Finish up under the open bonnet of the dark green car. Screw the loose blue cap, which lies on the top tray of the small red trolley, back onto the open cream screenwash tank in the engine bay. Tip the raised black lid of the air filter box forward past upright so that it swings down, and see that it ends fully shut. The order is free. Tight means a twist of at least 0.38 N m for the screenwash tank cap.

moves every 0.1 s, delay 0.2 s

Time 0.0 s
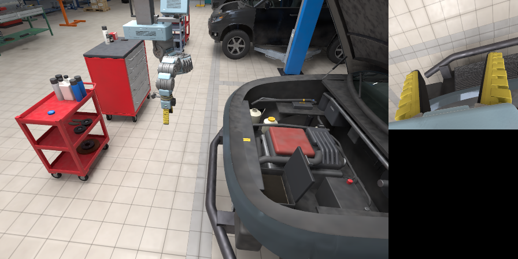C538 R462673502500600500511500599092e474616557

hold
B498500500
B494500502
B489500504
B483500506
B478500507
B472500509
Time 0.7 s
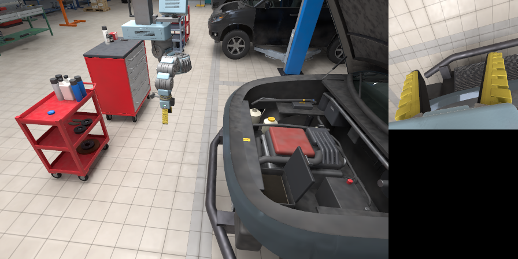C538 R460673503500600500510500600092e472616558

B467501511
B462502512
B457501514
B453501515
B449503516
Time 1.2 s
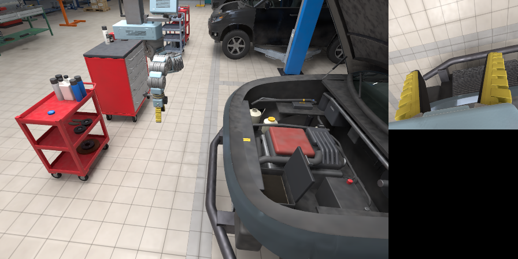C538 R448673508500600500506500600092e460616562

B445505518
B442505519
B439505520
B436507521
B434509521
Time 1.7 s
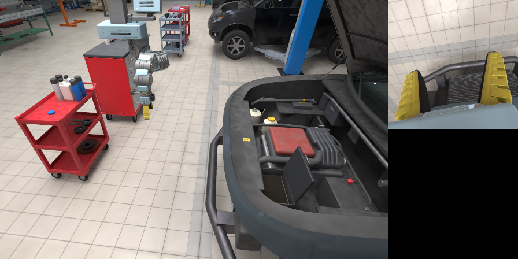C538 R429673515500600500499500600092e437616570

B432510522
B431511522
B430513523
B429514523
B430515523
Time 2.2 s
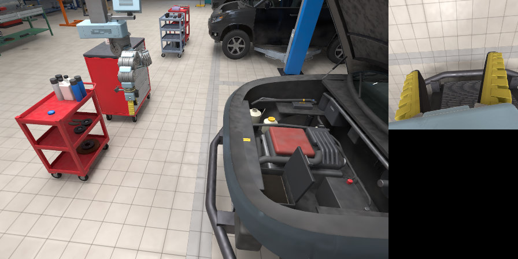C538 R403673525500600500490500600092e407616580

B431517523
B432518523
B434518522
B436518521
B438519521
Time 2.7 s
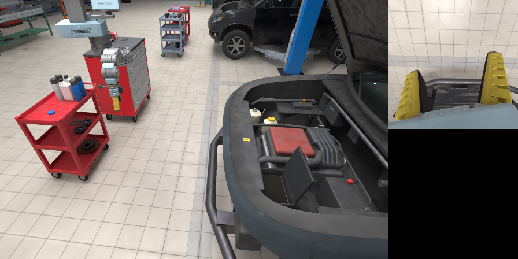C538 R376673538500600500482500598092e375616592

B441520520
B445520519
B448519518
B452518516
B456518515
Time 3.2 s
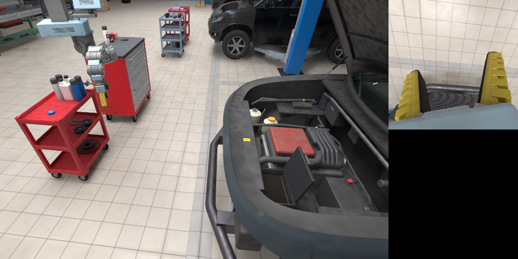C538 R352673549500600500474500597092e346616604

B461516514
B465515513
B470514511
B474511509
B479509507
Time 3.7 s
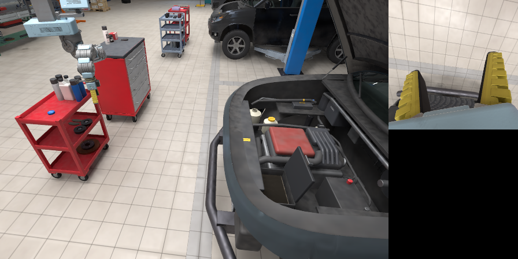C538 R335673558500600500468500595092e325616612

B484508506
B489505504
B494503502
hold
B496502501
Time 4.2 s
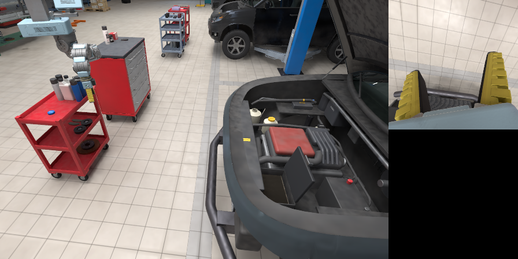C538 R327673561500600500466500594092e315616616

B491504503
B486507505
B481510507
B476512509
B471514510
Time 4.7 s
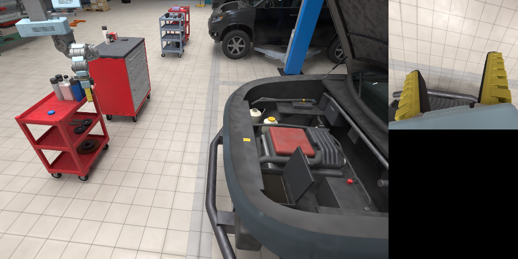C538 R324673563500600500465500594092e311616617

B467517512
B463520513
B459522515
B456524516
B453526517
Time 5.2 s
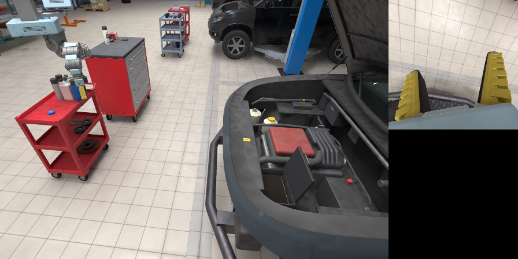C538 R309673571500600500461500592092e295616624

B450529518
B448532519
B446533520
B445535521
B444538522
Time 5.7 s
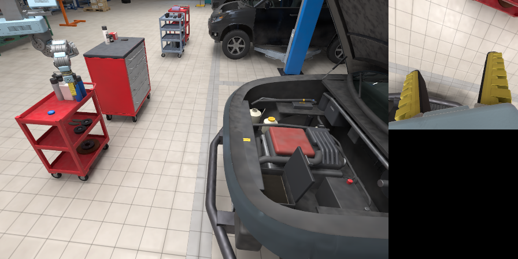C538 R285673583500600500455500589092e268616634

B442540522
B442542522
B443543523
B443543523
B444544522
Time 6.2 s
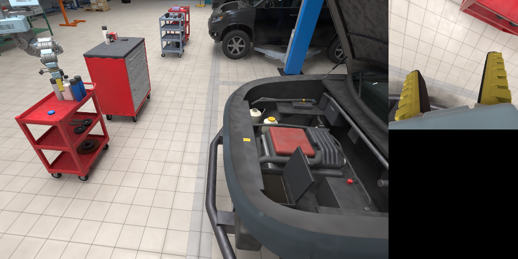C538 R254673599500600500447500585092e234616648

B446545522
B448545522
B450545522
B452545521
B454544520
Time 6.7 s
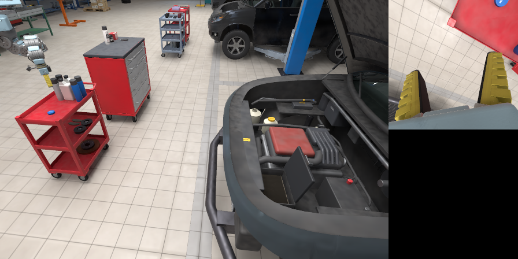C538 R223673615500600500440500580092e198616662

B457542519
B460540518
B463538517
B467536516
B471533514
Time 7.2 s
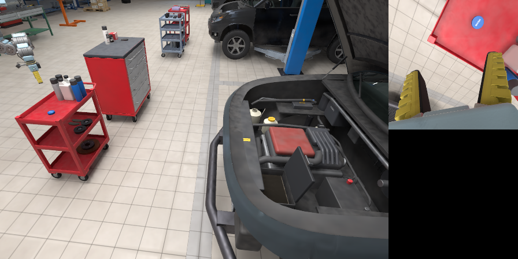C538 R195673630500600500434500575092e166616675

B473530513
B477527511
B480524510
B484519508
B488515506
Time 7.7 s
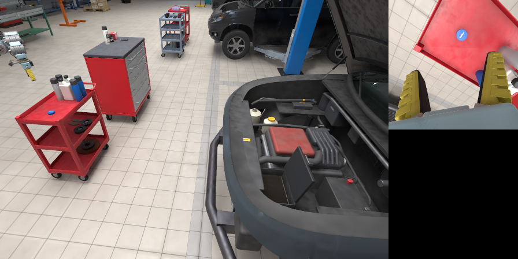C538 R176673641500600500430500572092e143616684

B491511505
B494507503
hold
hold
hold
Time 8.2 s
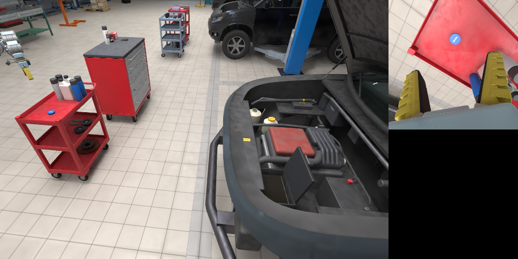C538 R168673645500600500429500570092e133616688

hold
hold
R507509497
R515520494
R522528492500499500500
R526535491
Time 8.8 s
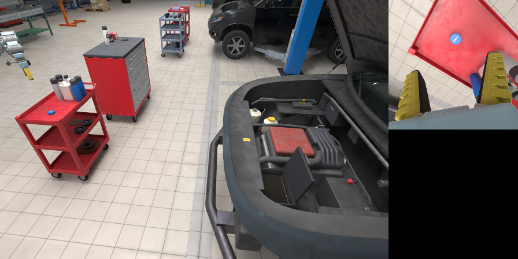C538 R170675644500600500429500570092e134616687

R525543492500499499500
R520548495
R511552500500499498500
R503554505
R496556508499499499500
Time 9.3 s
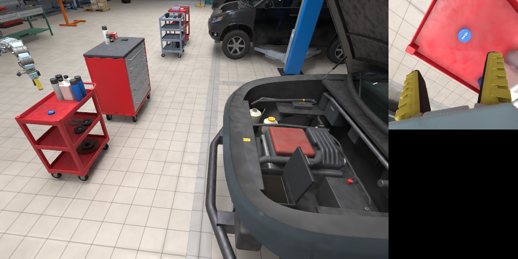C538 R182696640498600500428499569092e141622677

R493554509499499499500
R491551512
R491546511500499499500
R491538510
R493529507499499499500
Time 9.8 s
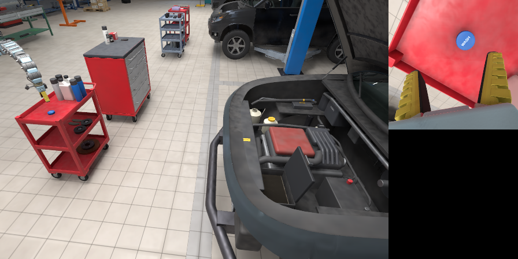C538 R180725644499600500427499568092e141638678

R497515504
hold
R500501500
hold
hold
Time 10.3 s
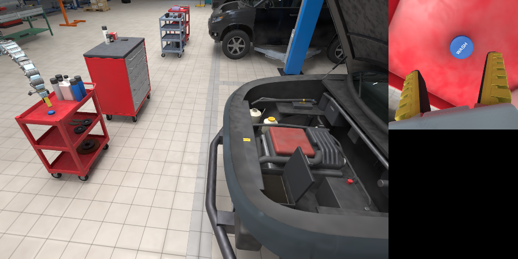C538 R178738647500600500426500567092e140644679

hold
R495512504500500500489
R491525506
R489531507
R492530504
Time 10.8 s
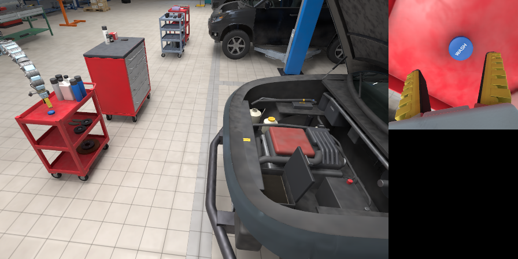C538 R176742648500600500426500567084e140645680

R496527504
R498524503
R499521501
R499518499
R501510500
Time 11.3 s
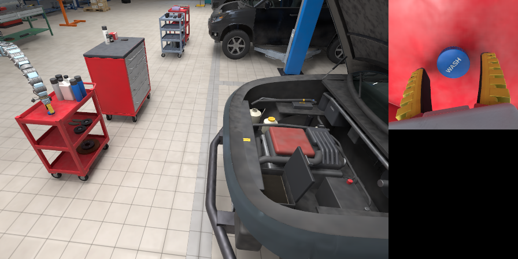C538 R173757650499600500426500567081e140656680

hold
R501499500
hold
hold
hold
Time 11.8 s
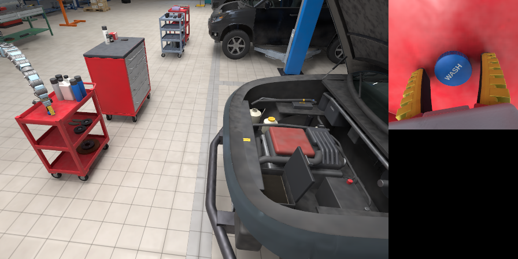C538 R173761650500600500426500567081e140660680

R500500500500500500460
R500500500500500500460
R500500500500500500460
R500500500500500500460
R500500500500500500490
R500500500500500500490
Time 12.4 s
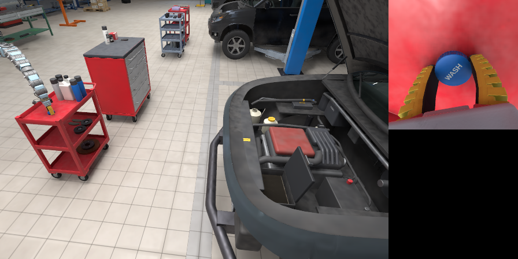C538 R173761650500600500426500567054e140660680

R500500500500500500490
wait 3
R500493499
R500481499
R504468500500499500500
R509459502501496500500
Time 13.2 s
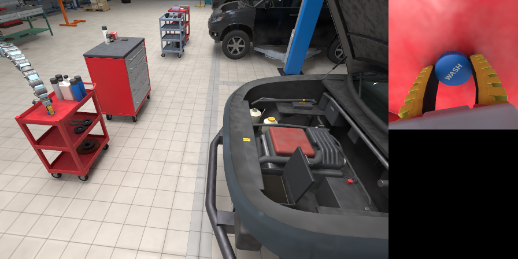C538 R173760650500600500426500567054e139659680

R515453503501492501500
R521450503500488501500
R523449504500487501500
R523448505500486501500
R521448509500485501500
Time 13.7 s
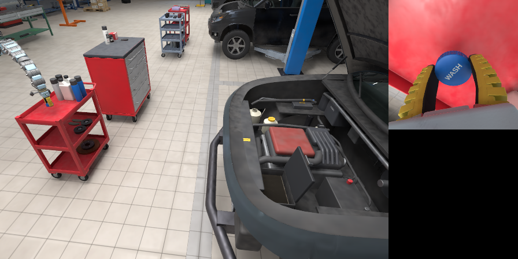C538 R179737651501600500419501558054e141641681

R521449515500485501500
R519458520500485501500e509478517
R516472525501485501500e508497524
R512482527501486501500e506512529
R511487524500489501500e506518526
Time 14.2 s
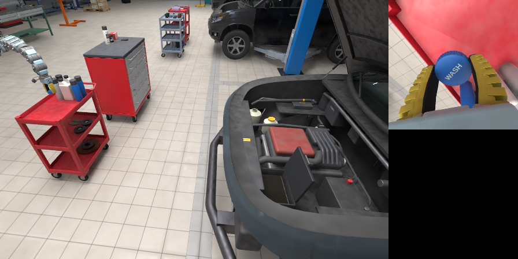C538 R192709657501600499406501534054e146624687

R509490520500492501500e505517519
R505496511500495501500
R502500504500498500500
hold
hold
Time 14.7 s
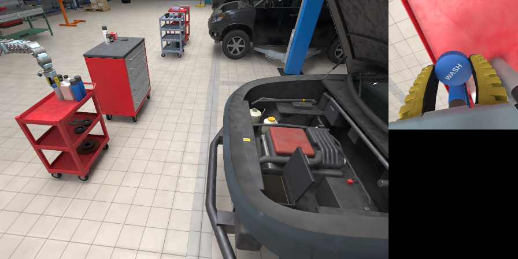C538 R197702668500600500401500516054e148630698

R500500500
B502498500
B505494501
B508489501
B511485501
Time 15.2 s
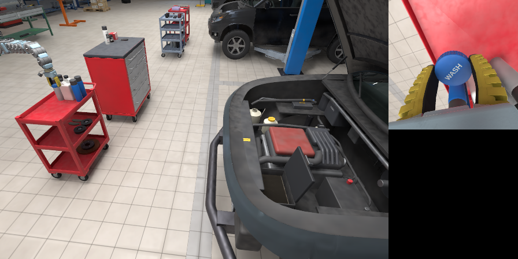C538 R197702668500600500401500516054e148630698

B515482502
B518478503
B520474503
B523471502
B525468503
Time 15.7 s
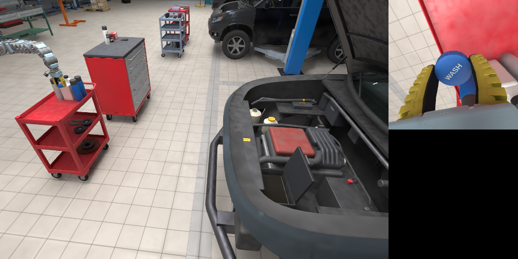C538 R210702669500600500401500515054e160630698

B528464504
B530461504
B532458504
B534455505
B536452505
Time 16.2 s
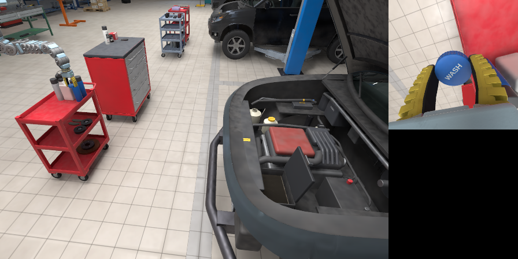C538 R236702668500600500401500514054e184630697

B538450505
B539448505
B540446505
B540445505
B541444506
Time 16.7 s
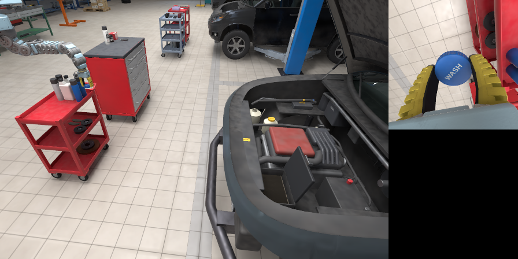C538 R271702668500600500401500512054e217630696

B542443506
B541441506
B541441506
B542441506
B541441506
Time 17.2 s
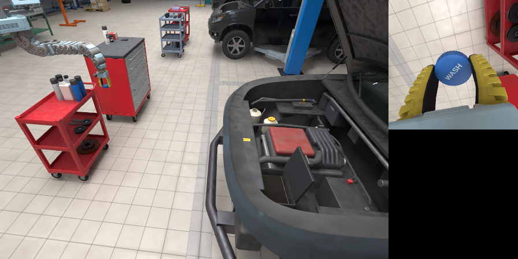C538 R311702667500600500400500510054e257630694

B540441505
B539442505
B539443506
B538444506
B535446505
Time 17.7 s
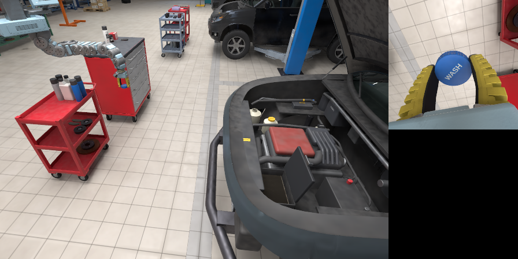C538 R351702667500600500400500508054e297630693

B533448505
B532451505
B531453504
B529455504
B526458504
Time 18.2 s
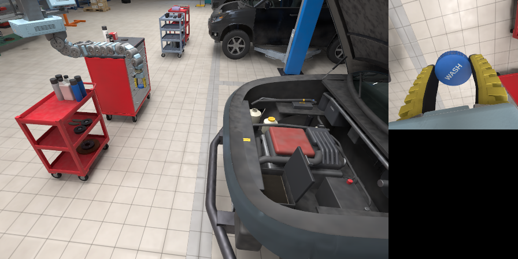C538 R387702667500600500400500506054e332630691

B524461504
B522465503
B520469503
B517473503
B514476502
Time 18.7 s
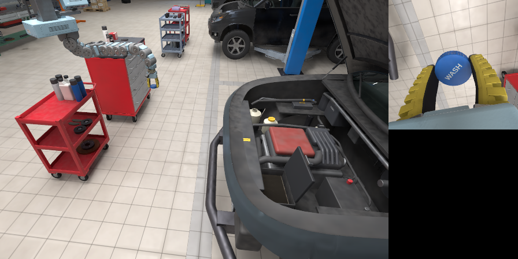C538 R413702667500600500400500504054e359630690

B512480502
B510485502
B507489501
B504493500
hold
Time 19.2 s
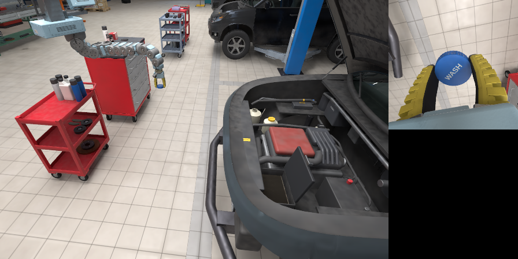C538 R426702667500600500400500503054e374630690

B501497500
B503494501
B507490501
B509485501
B512480502
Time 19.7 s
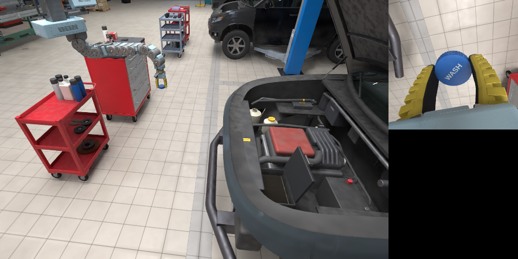C538 R429702667500600500400500503054e377630690

B515476502
B516472503
B518469503
B521465503
B523461504
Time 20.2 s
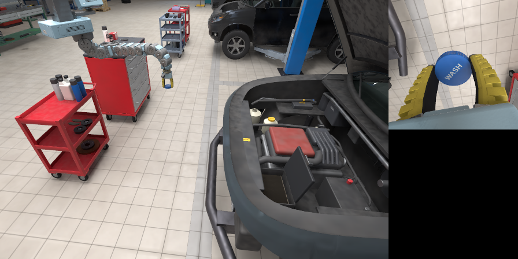C538 R444702667500600500400500502054e390630689

B525458504
B526455504
B528451504
B530448505
R501499501 B530446505
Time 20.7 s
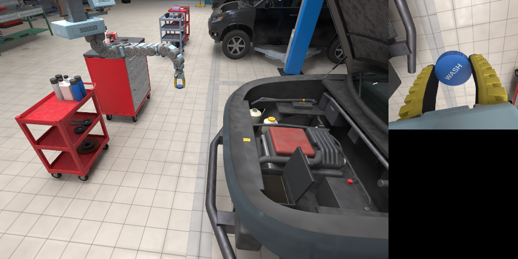C538 R471702666500600500400500501054e416630689

B531444505
B533443505
B533441505
B533439505
B534437506
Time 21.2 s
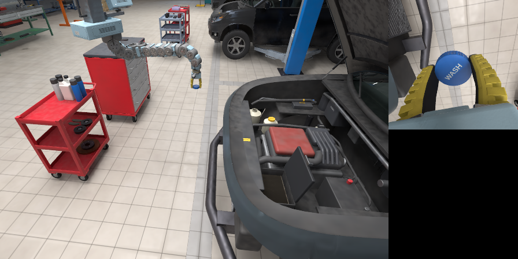C538 R507702667500600500400500499054e451630687

B534437506
B534437506
B534436506
B533436505
B532436505
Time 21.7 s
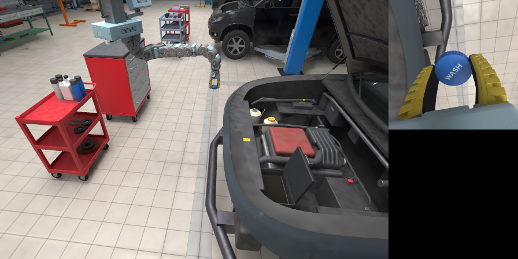C538 R547702666500600500400500497054e490630686

B532437506
B531438506
B530440505
B529442505
B527444505
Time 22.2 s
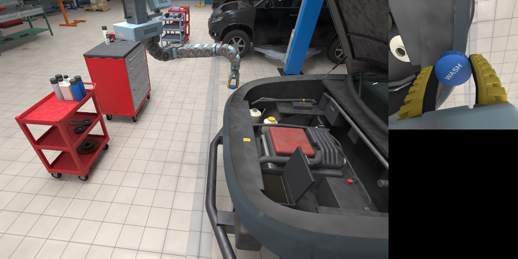C538 R587702666500600500400500495054e529630684

B526446505
B525448504
B523451504
B521455504
B519458504
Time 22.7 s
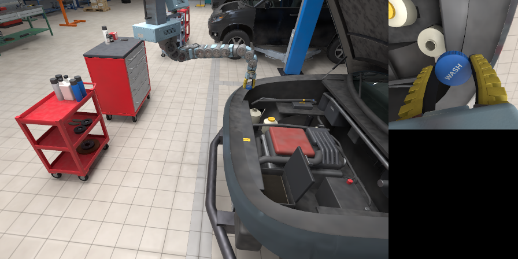C538 R621702665500600500400500493054e564630683

B518461503
B516466503
B514470503
B512473502
B510477502
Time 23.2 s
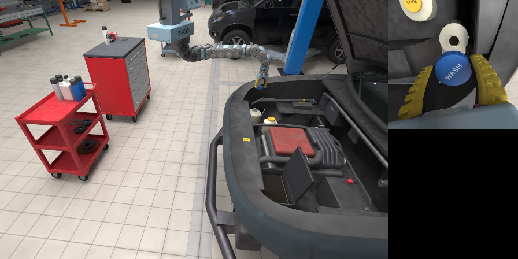C538 R645702665500600500400500491054e588630682

B508482502
B506487501
B504492500
B501496500
hold
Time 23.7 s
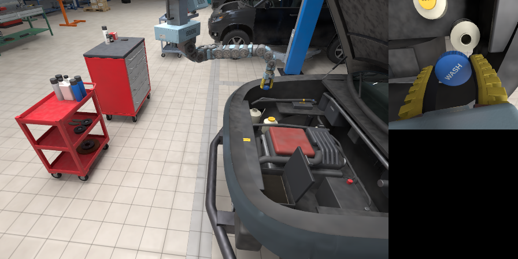C538 R656702665500600500400500491054e601630682

hold
hold
hold
R498512501500492500500
R495526503500483500500
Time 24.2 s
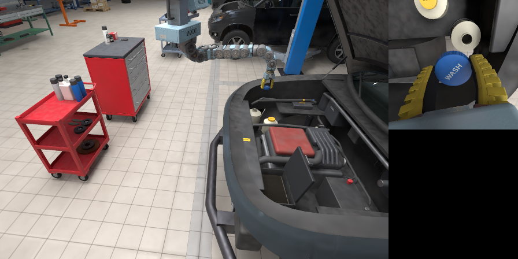C538 R656702665500600500400500491054e602630681

R492538503500476500500
R491545504500471500500
R487550504499469499500
R483551503500469499500
R480548503500472499500
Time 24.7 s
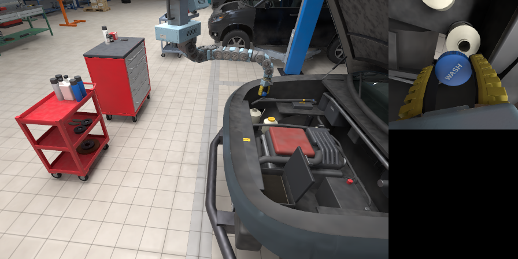C538 R653721667499600500412499452054e601638682

R482541501500477499500
R486534502500485499500
R492529501500492499500
R497526501
R500524499500499499500
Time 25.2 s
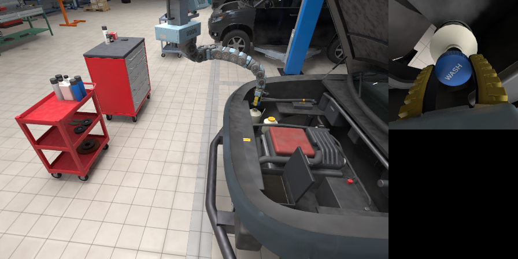C538 R644745668500600500440500420054e599647682

R500522499
R499518500
R499510500500500500500
hold
hold
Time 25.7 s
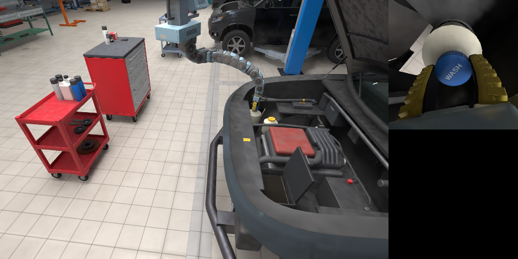C538 R643757668500600500441500419054e600657681

hold
hold
R500501501
R500503503
R500504502
R501504500
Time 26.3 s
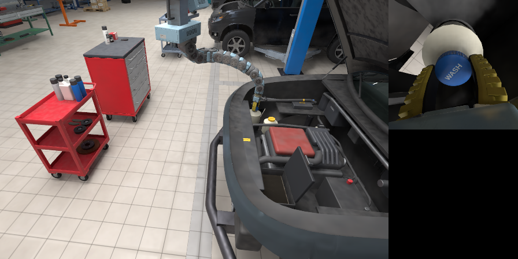C538 R643757668500600500441500419054e600657681

R500505499
R500505500
R500506500
R500506500
R499506500
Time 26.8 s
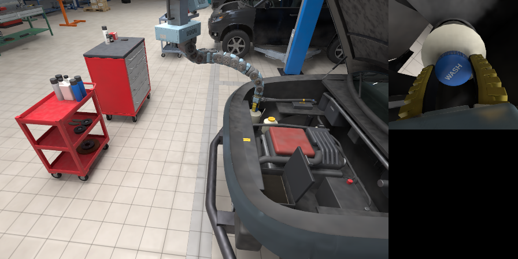C538 R643760669500600500441500419054e600660681

R499505500
R500500500
hold
hold
hold
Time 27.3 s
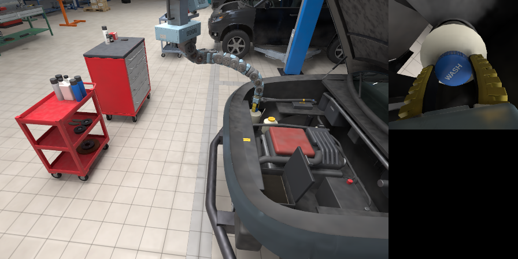C538 R643761669500600500441500419054e600661681

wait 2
R499501500500506500500
R499502500500517500500
R499504499500527500500
R499505499500533500500
R499505500500536500500
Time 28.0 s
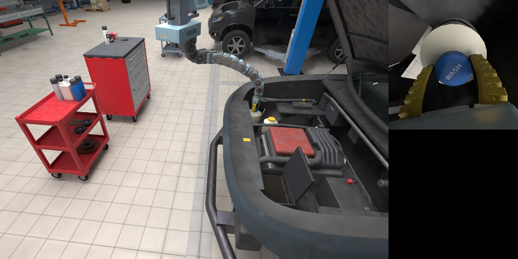C538 R643761669500600500432500427054e599662682

R499504500500537500500
R499504500500537500500
R499504499500537500500
R499504499500536500500
R500504500500536500500
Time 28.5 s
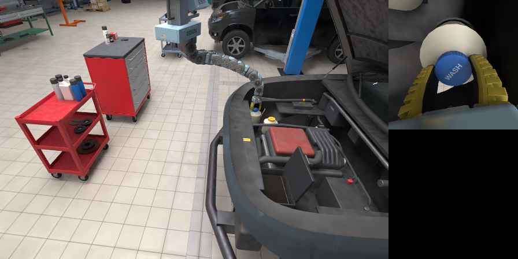C538 R643761669500600500401500485054e597665683

R500504500500537500500
R500504500500537500500
R500505500500537500500
R500504500500536500500
R500504500500536500500
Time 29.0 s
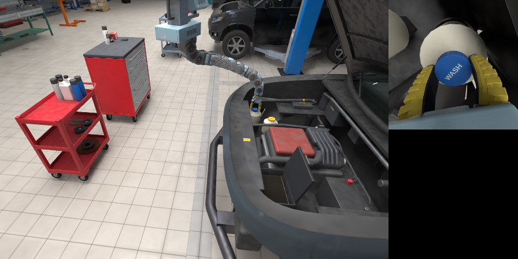C538 R643761669500600500414500552054e597666683

R500504500500537499500
R500503499500537499500
R500503499500537500500
R500503499500537500500
R500504499500536500500
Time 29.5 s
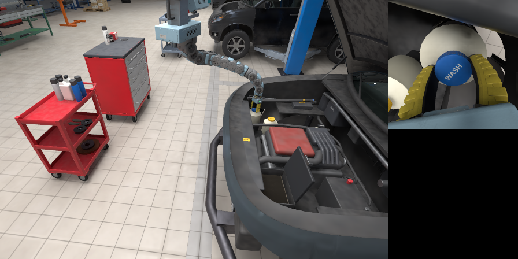C538 R643761669500600500468500595054e596667683

R502504499500532500500
R504503499500526500500
R507503499500521500500
R509503499500520499500
R510503499500524499500
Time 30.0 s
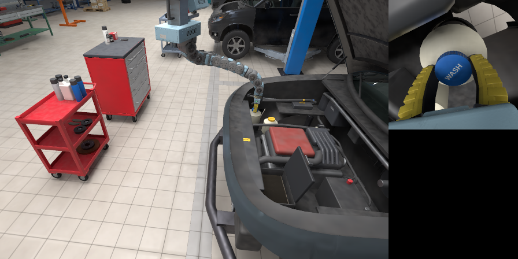C538 R643761669500600500529500596054e597667683

R508503499500530498500
R507502499500535498500
R507502500500537498500
R507501499501537498500
R507501499501536498500
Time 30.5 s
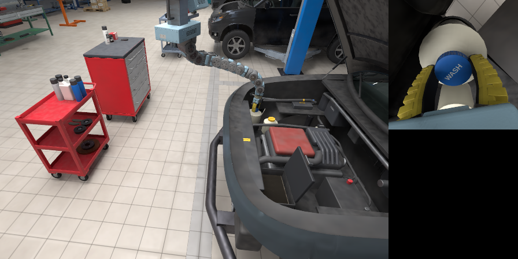C538 R644761669499600499572501569054e598668682

R507501499500536498500
R507501499500537498500
R507502499501537498500
R507502499501537497500
R507501499500537497500
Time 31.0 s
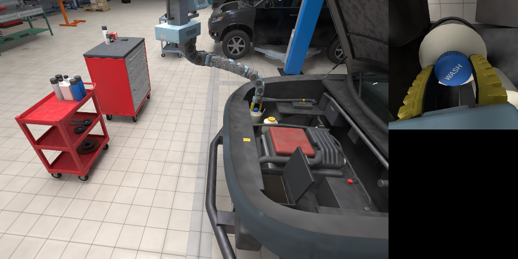C538 R644761669498600499600502507054e598668682

R507501499500536498500
R507502499500535497500
R507502499500532497500
R506502499500521498500
R503499499500498500500
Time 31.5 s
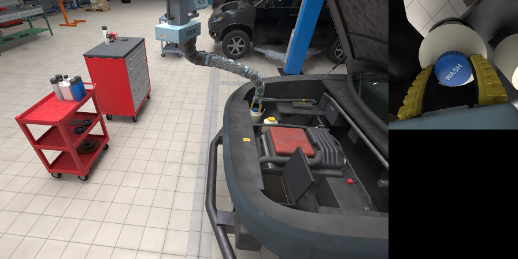C538 R644761669498600500583501444054e598668682

hold
hold
hold
hold
R501499500500499499521
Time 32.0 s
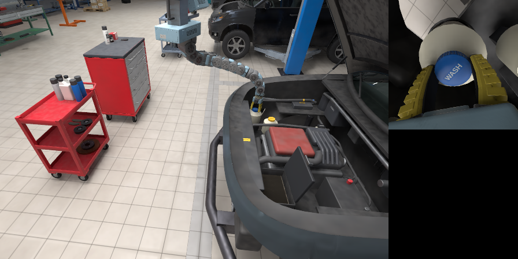C538 R644761668498600500578502438054e598668682

R500499500
R499500501
R498498501
R499487500
R500475499499500499500
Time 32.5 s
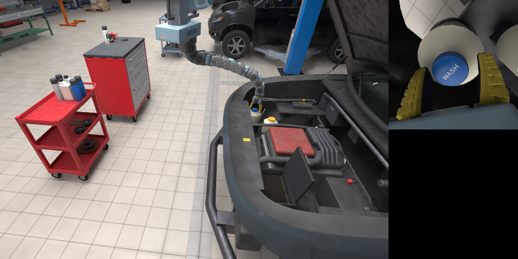C538 R644761669499600500579501438074e598667682

R504464500499499499500
R507456500500498499500
R515451496500498499500
R520450495500497499500
R522448495500496499500
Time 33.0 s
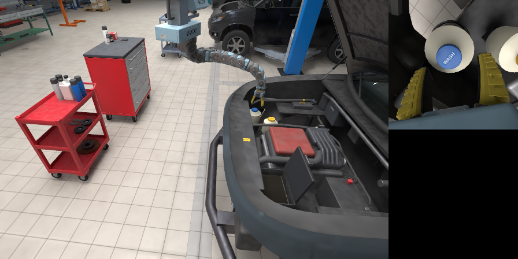C538 R646743668502600500580499440074e597654684

R519447495499496499500
R518446494499496499500
R515448496500496500500
R513451495500496500500
R509457496500497500500
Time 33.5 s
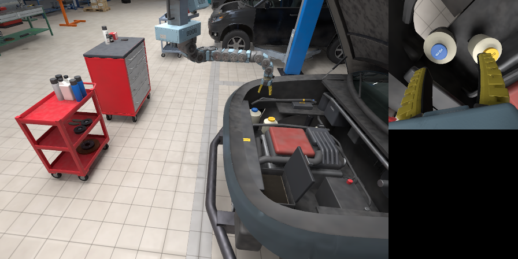C538 R657713665505600499584496446074e599641683

R506466496500498499500
R505476498500498499500
R502488499
hold
hold
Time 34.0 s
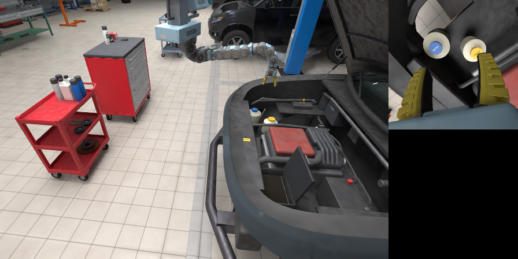C538 R661694664507600499586494450074e602629681

hold
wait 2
R500500501
hold
R500501501
hold
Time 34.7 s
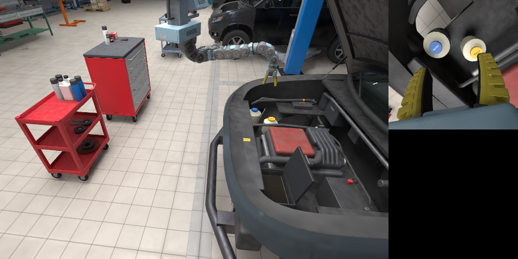C538 R661694664506600500586494450074e602629680

hold
hold
R500500501 B501499498
B502496492
B504491484
B507486475
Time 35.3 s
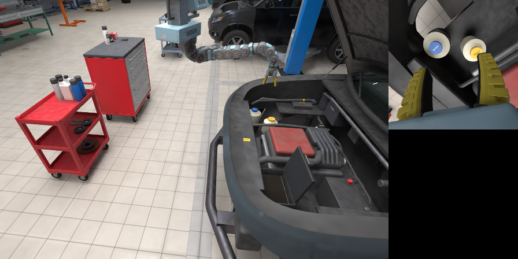C538 R662694663506600500586494450074e603629680

R501499500 B509481467
B512476459
B515472452
B518468446
B522465440
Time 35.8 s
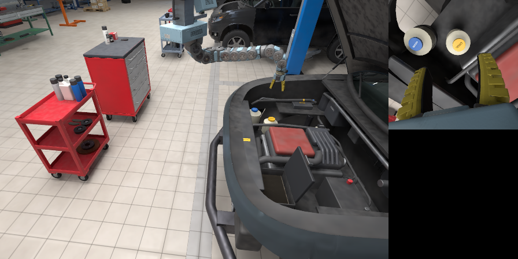C538 R672694638506600499579494439074e614629665

B527463434
B531461429
B534459426
B538460424
B543462422
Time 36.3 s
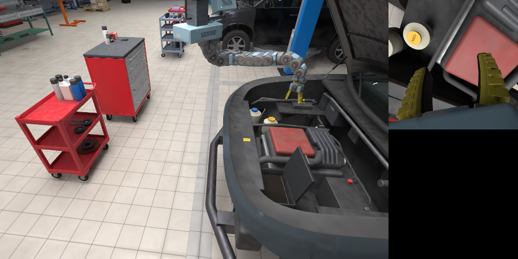C538 R687694588506600497562494421074e637629630

B546463421
B547465420
B549469421
B549474423
B548478426
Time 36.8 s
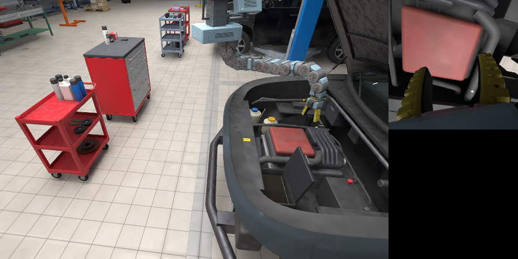C538 R692694532505600496535494406074e656629587

B547482429
B544486434
B540489439
B536492445
B532495452
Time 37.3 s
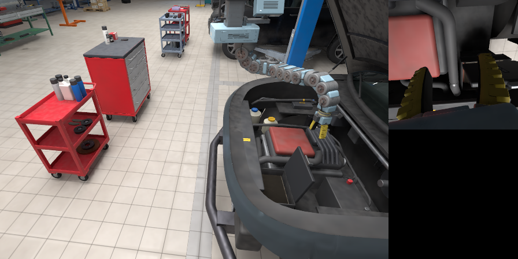C538 R683694492503600495508494400074e663628553

B527497459
B521498466
B516499474
B511499482
B506500491
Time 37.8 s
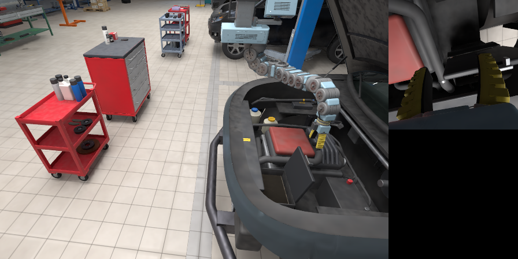C538 R672694473502600494491494401074e662629535

hold
hold
hold
hold
hold
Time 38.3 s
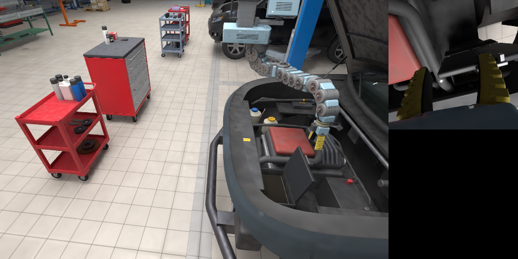C538 R670694471502600494489494401074e661629532

hold
R500512500500500500460
R501525501500500500460
R500532502500500500460
R500532500500500500460
R498533499500501500460
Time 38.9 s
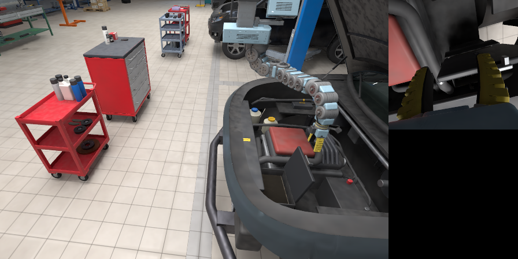C538 R670700472502600495489495401065e661632532

R495532501500501500468
R486523502
R476512503
R471504503
R470500503
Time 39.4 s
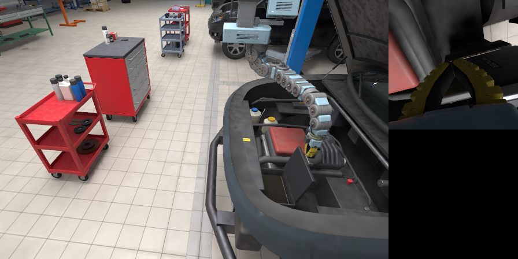C538 R667717472502600495488495401000e660641531

R469500503
R469502504
R471503504
R472503503
R472504503
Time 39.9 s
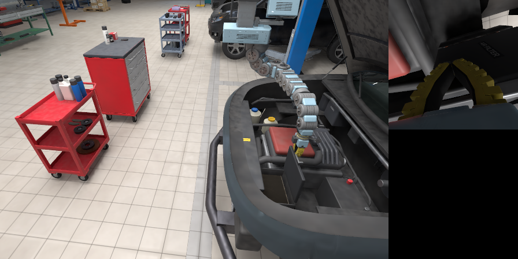C538 R650718474502600495488495401000e651641533

R472504503
R474504503
R479503502
R488502501
hold
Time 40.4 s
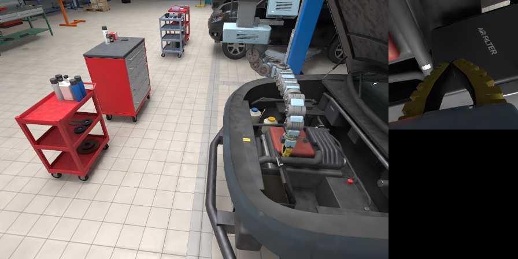C538 R635720476502600495488495401000e642642534

R501500500
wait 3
R500500500
R499500500
hold
hold
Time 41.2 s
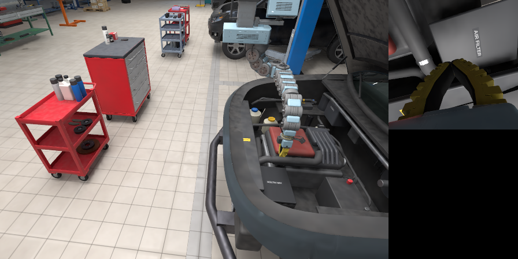C538 R632721476502600495488495401000e641642534

hold
R496490494500500500540
R492478488500500500540
R487468482500500500540
R485464480500500500540
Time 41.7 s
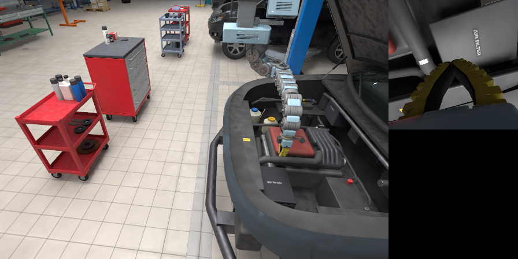C538 R631719475502600495488495401000e640642534

R484463479500500500540
R486465481501500499540
R489471484500500499523
R491479489
R496491496
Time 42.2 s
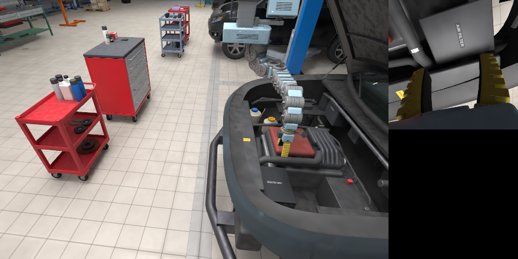C538 R624700465502600495488495401087e632632524

hold
R501500500
hold
hold
hold
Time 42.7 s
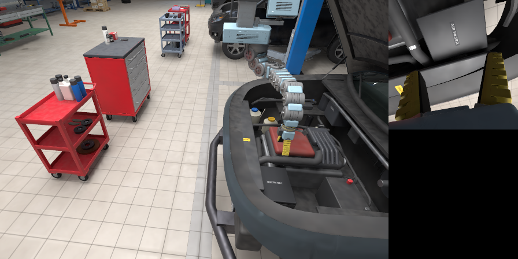C538 R621694462502600495488495401092e629627522

hold
hold
hold
hold
hold
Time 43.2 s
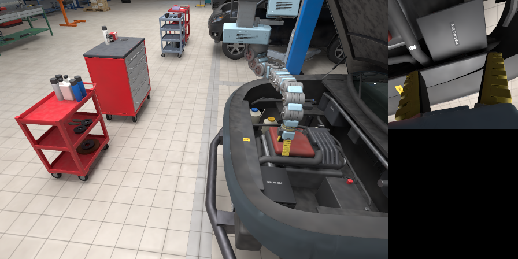C538 R621694462502600495488495401092e629627522

hold
hold
hold
hold
hold
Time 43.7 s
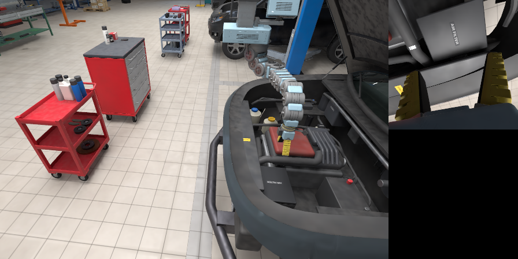C538 R621694462502600495488495401092e629627522

done
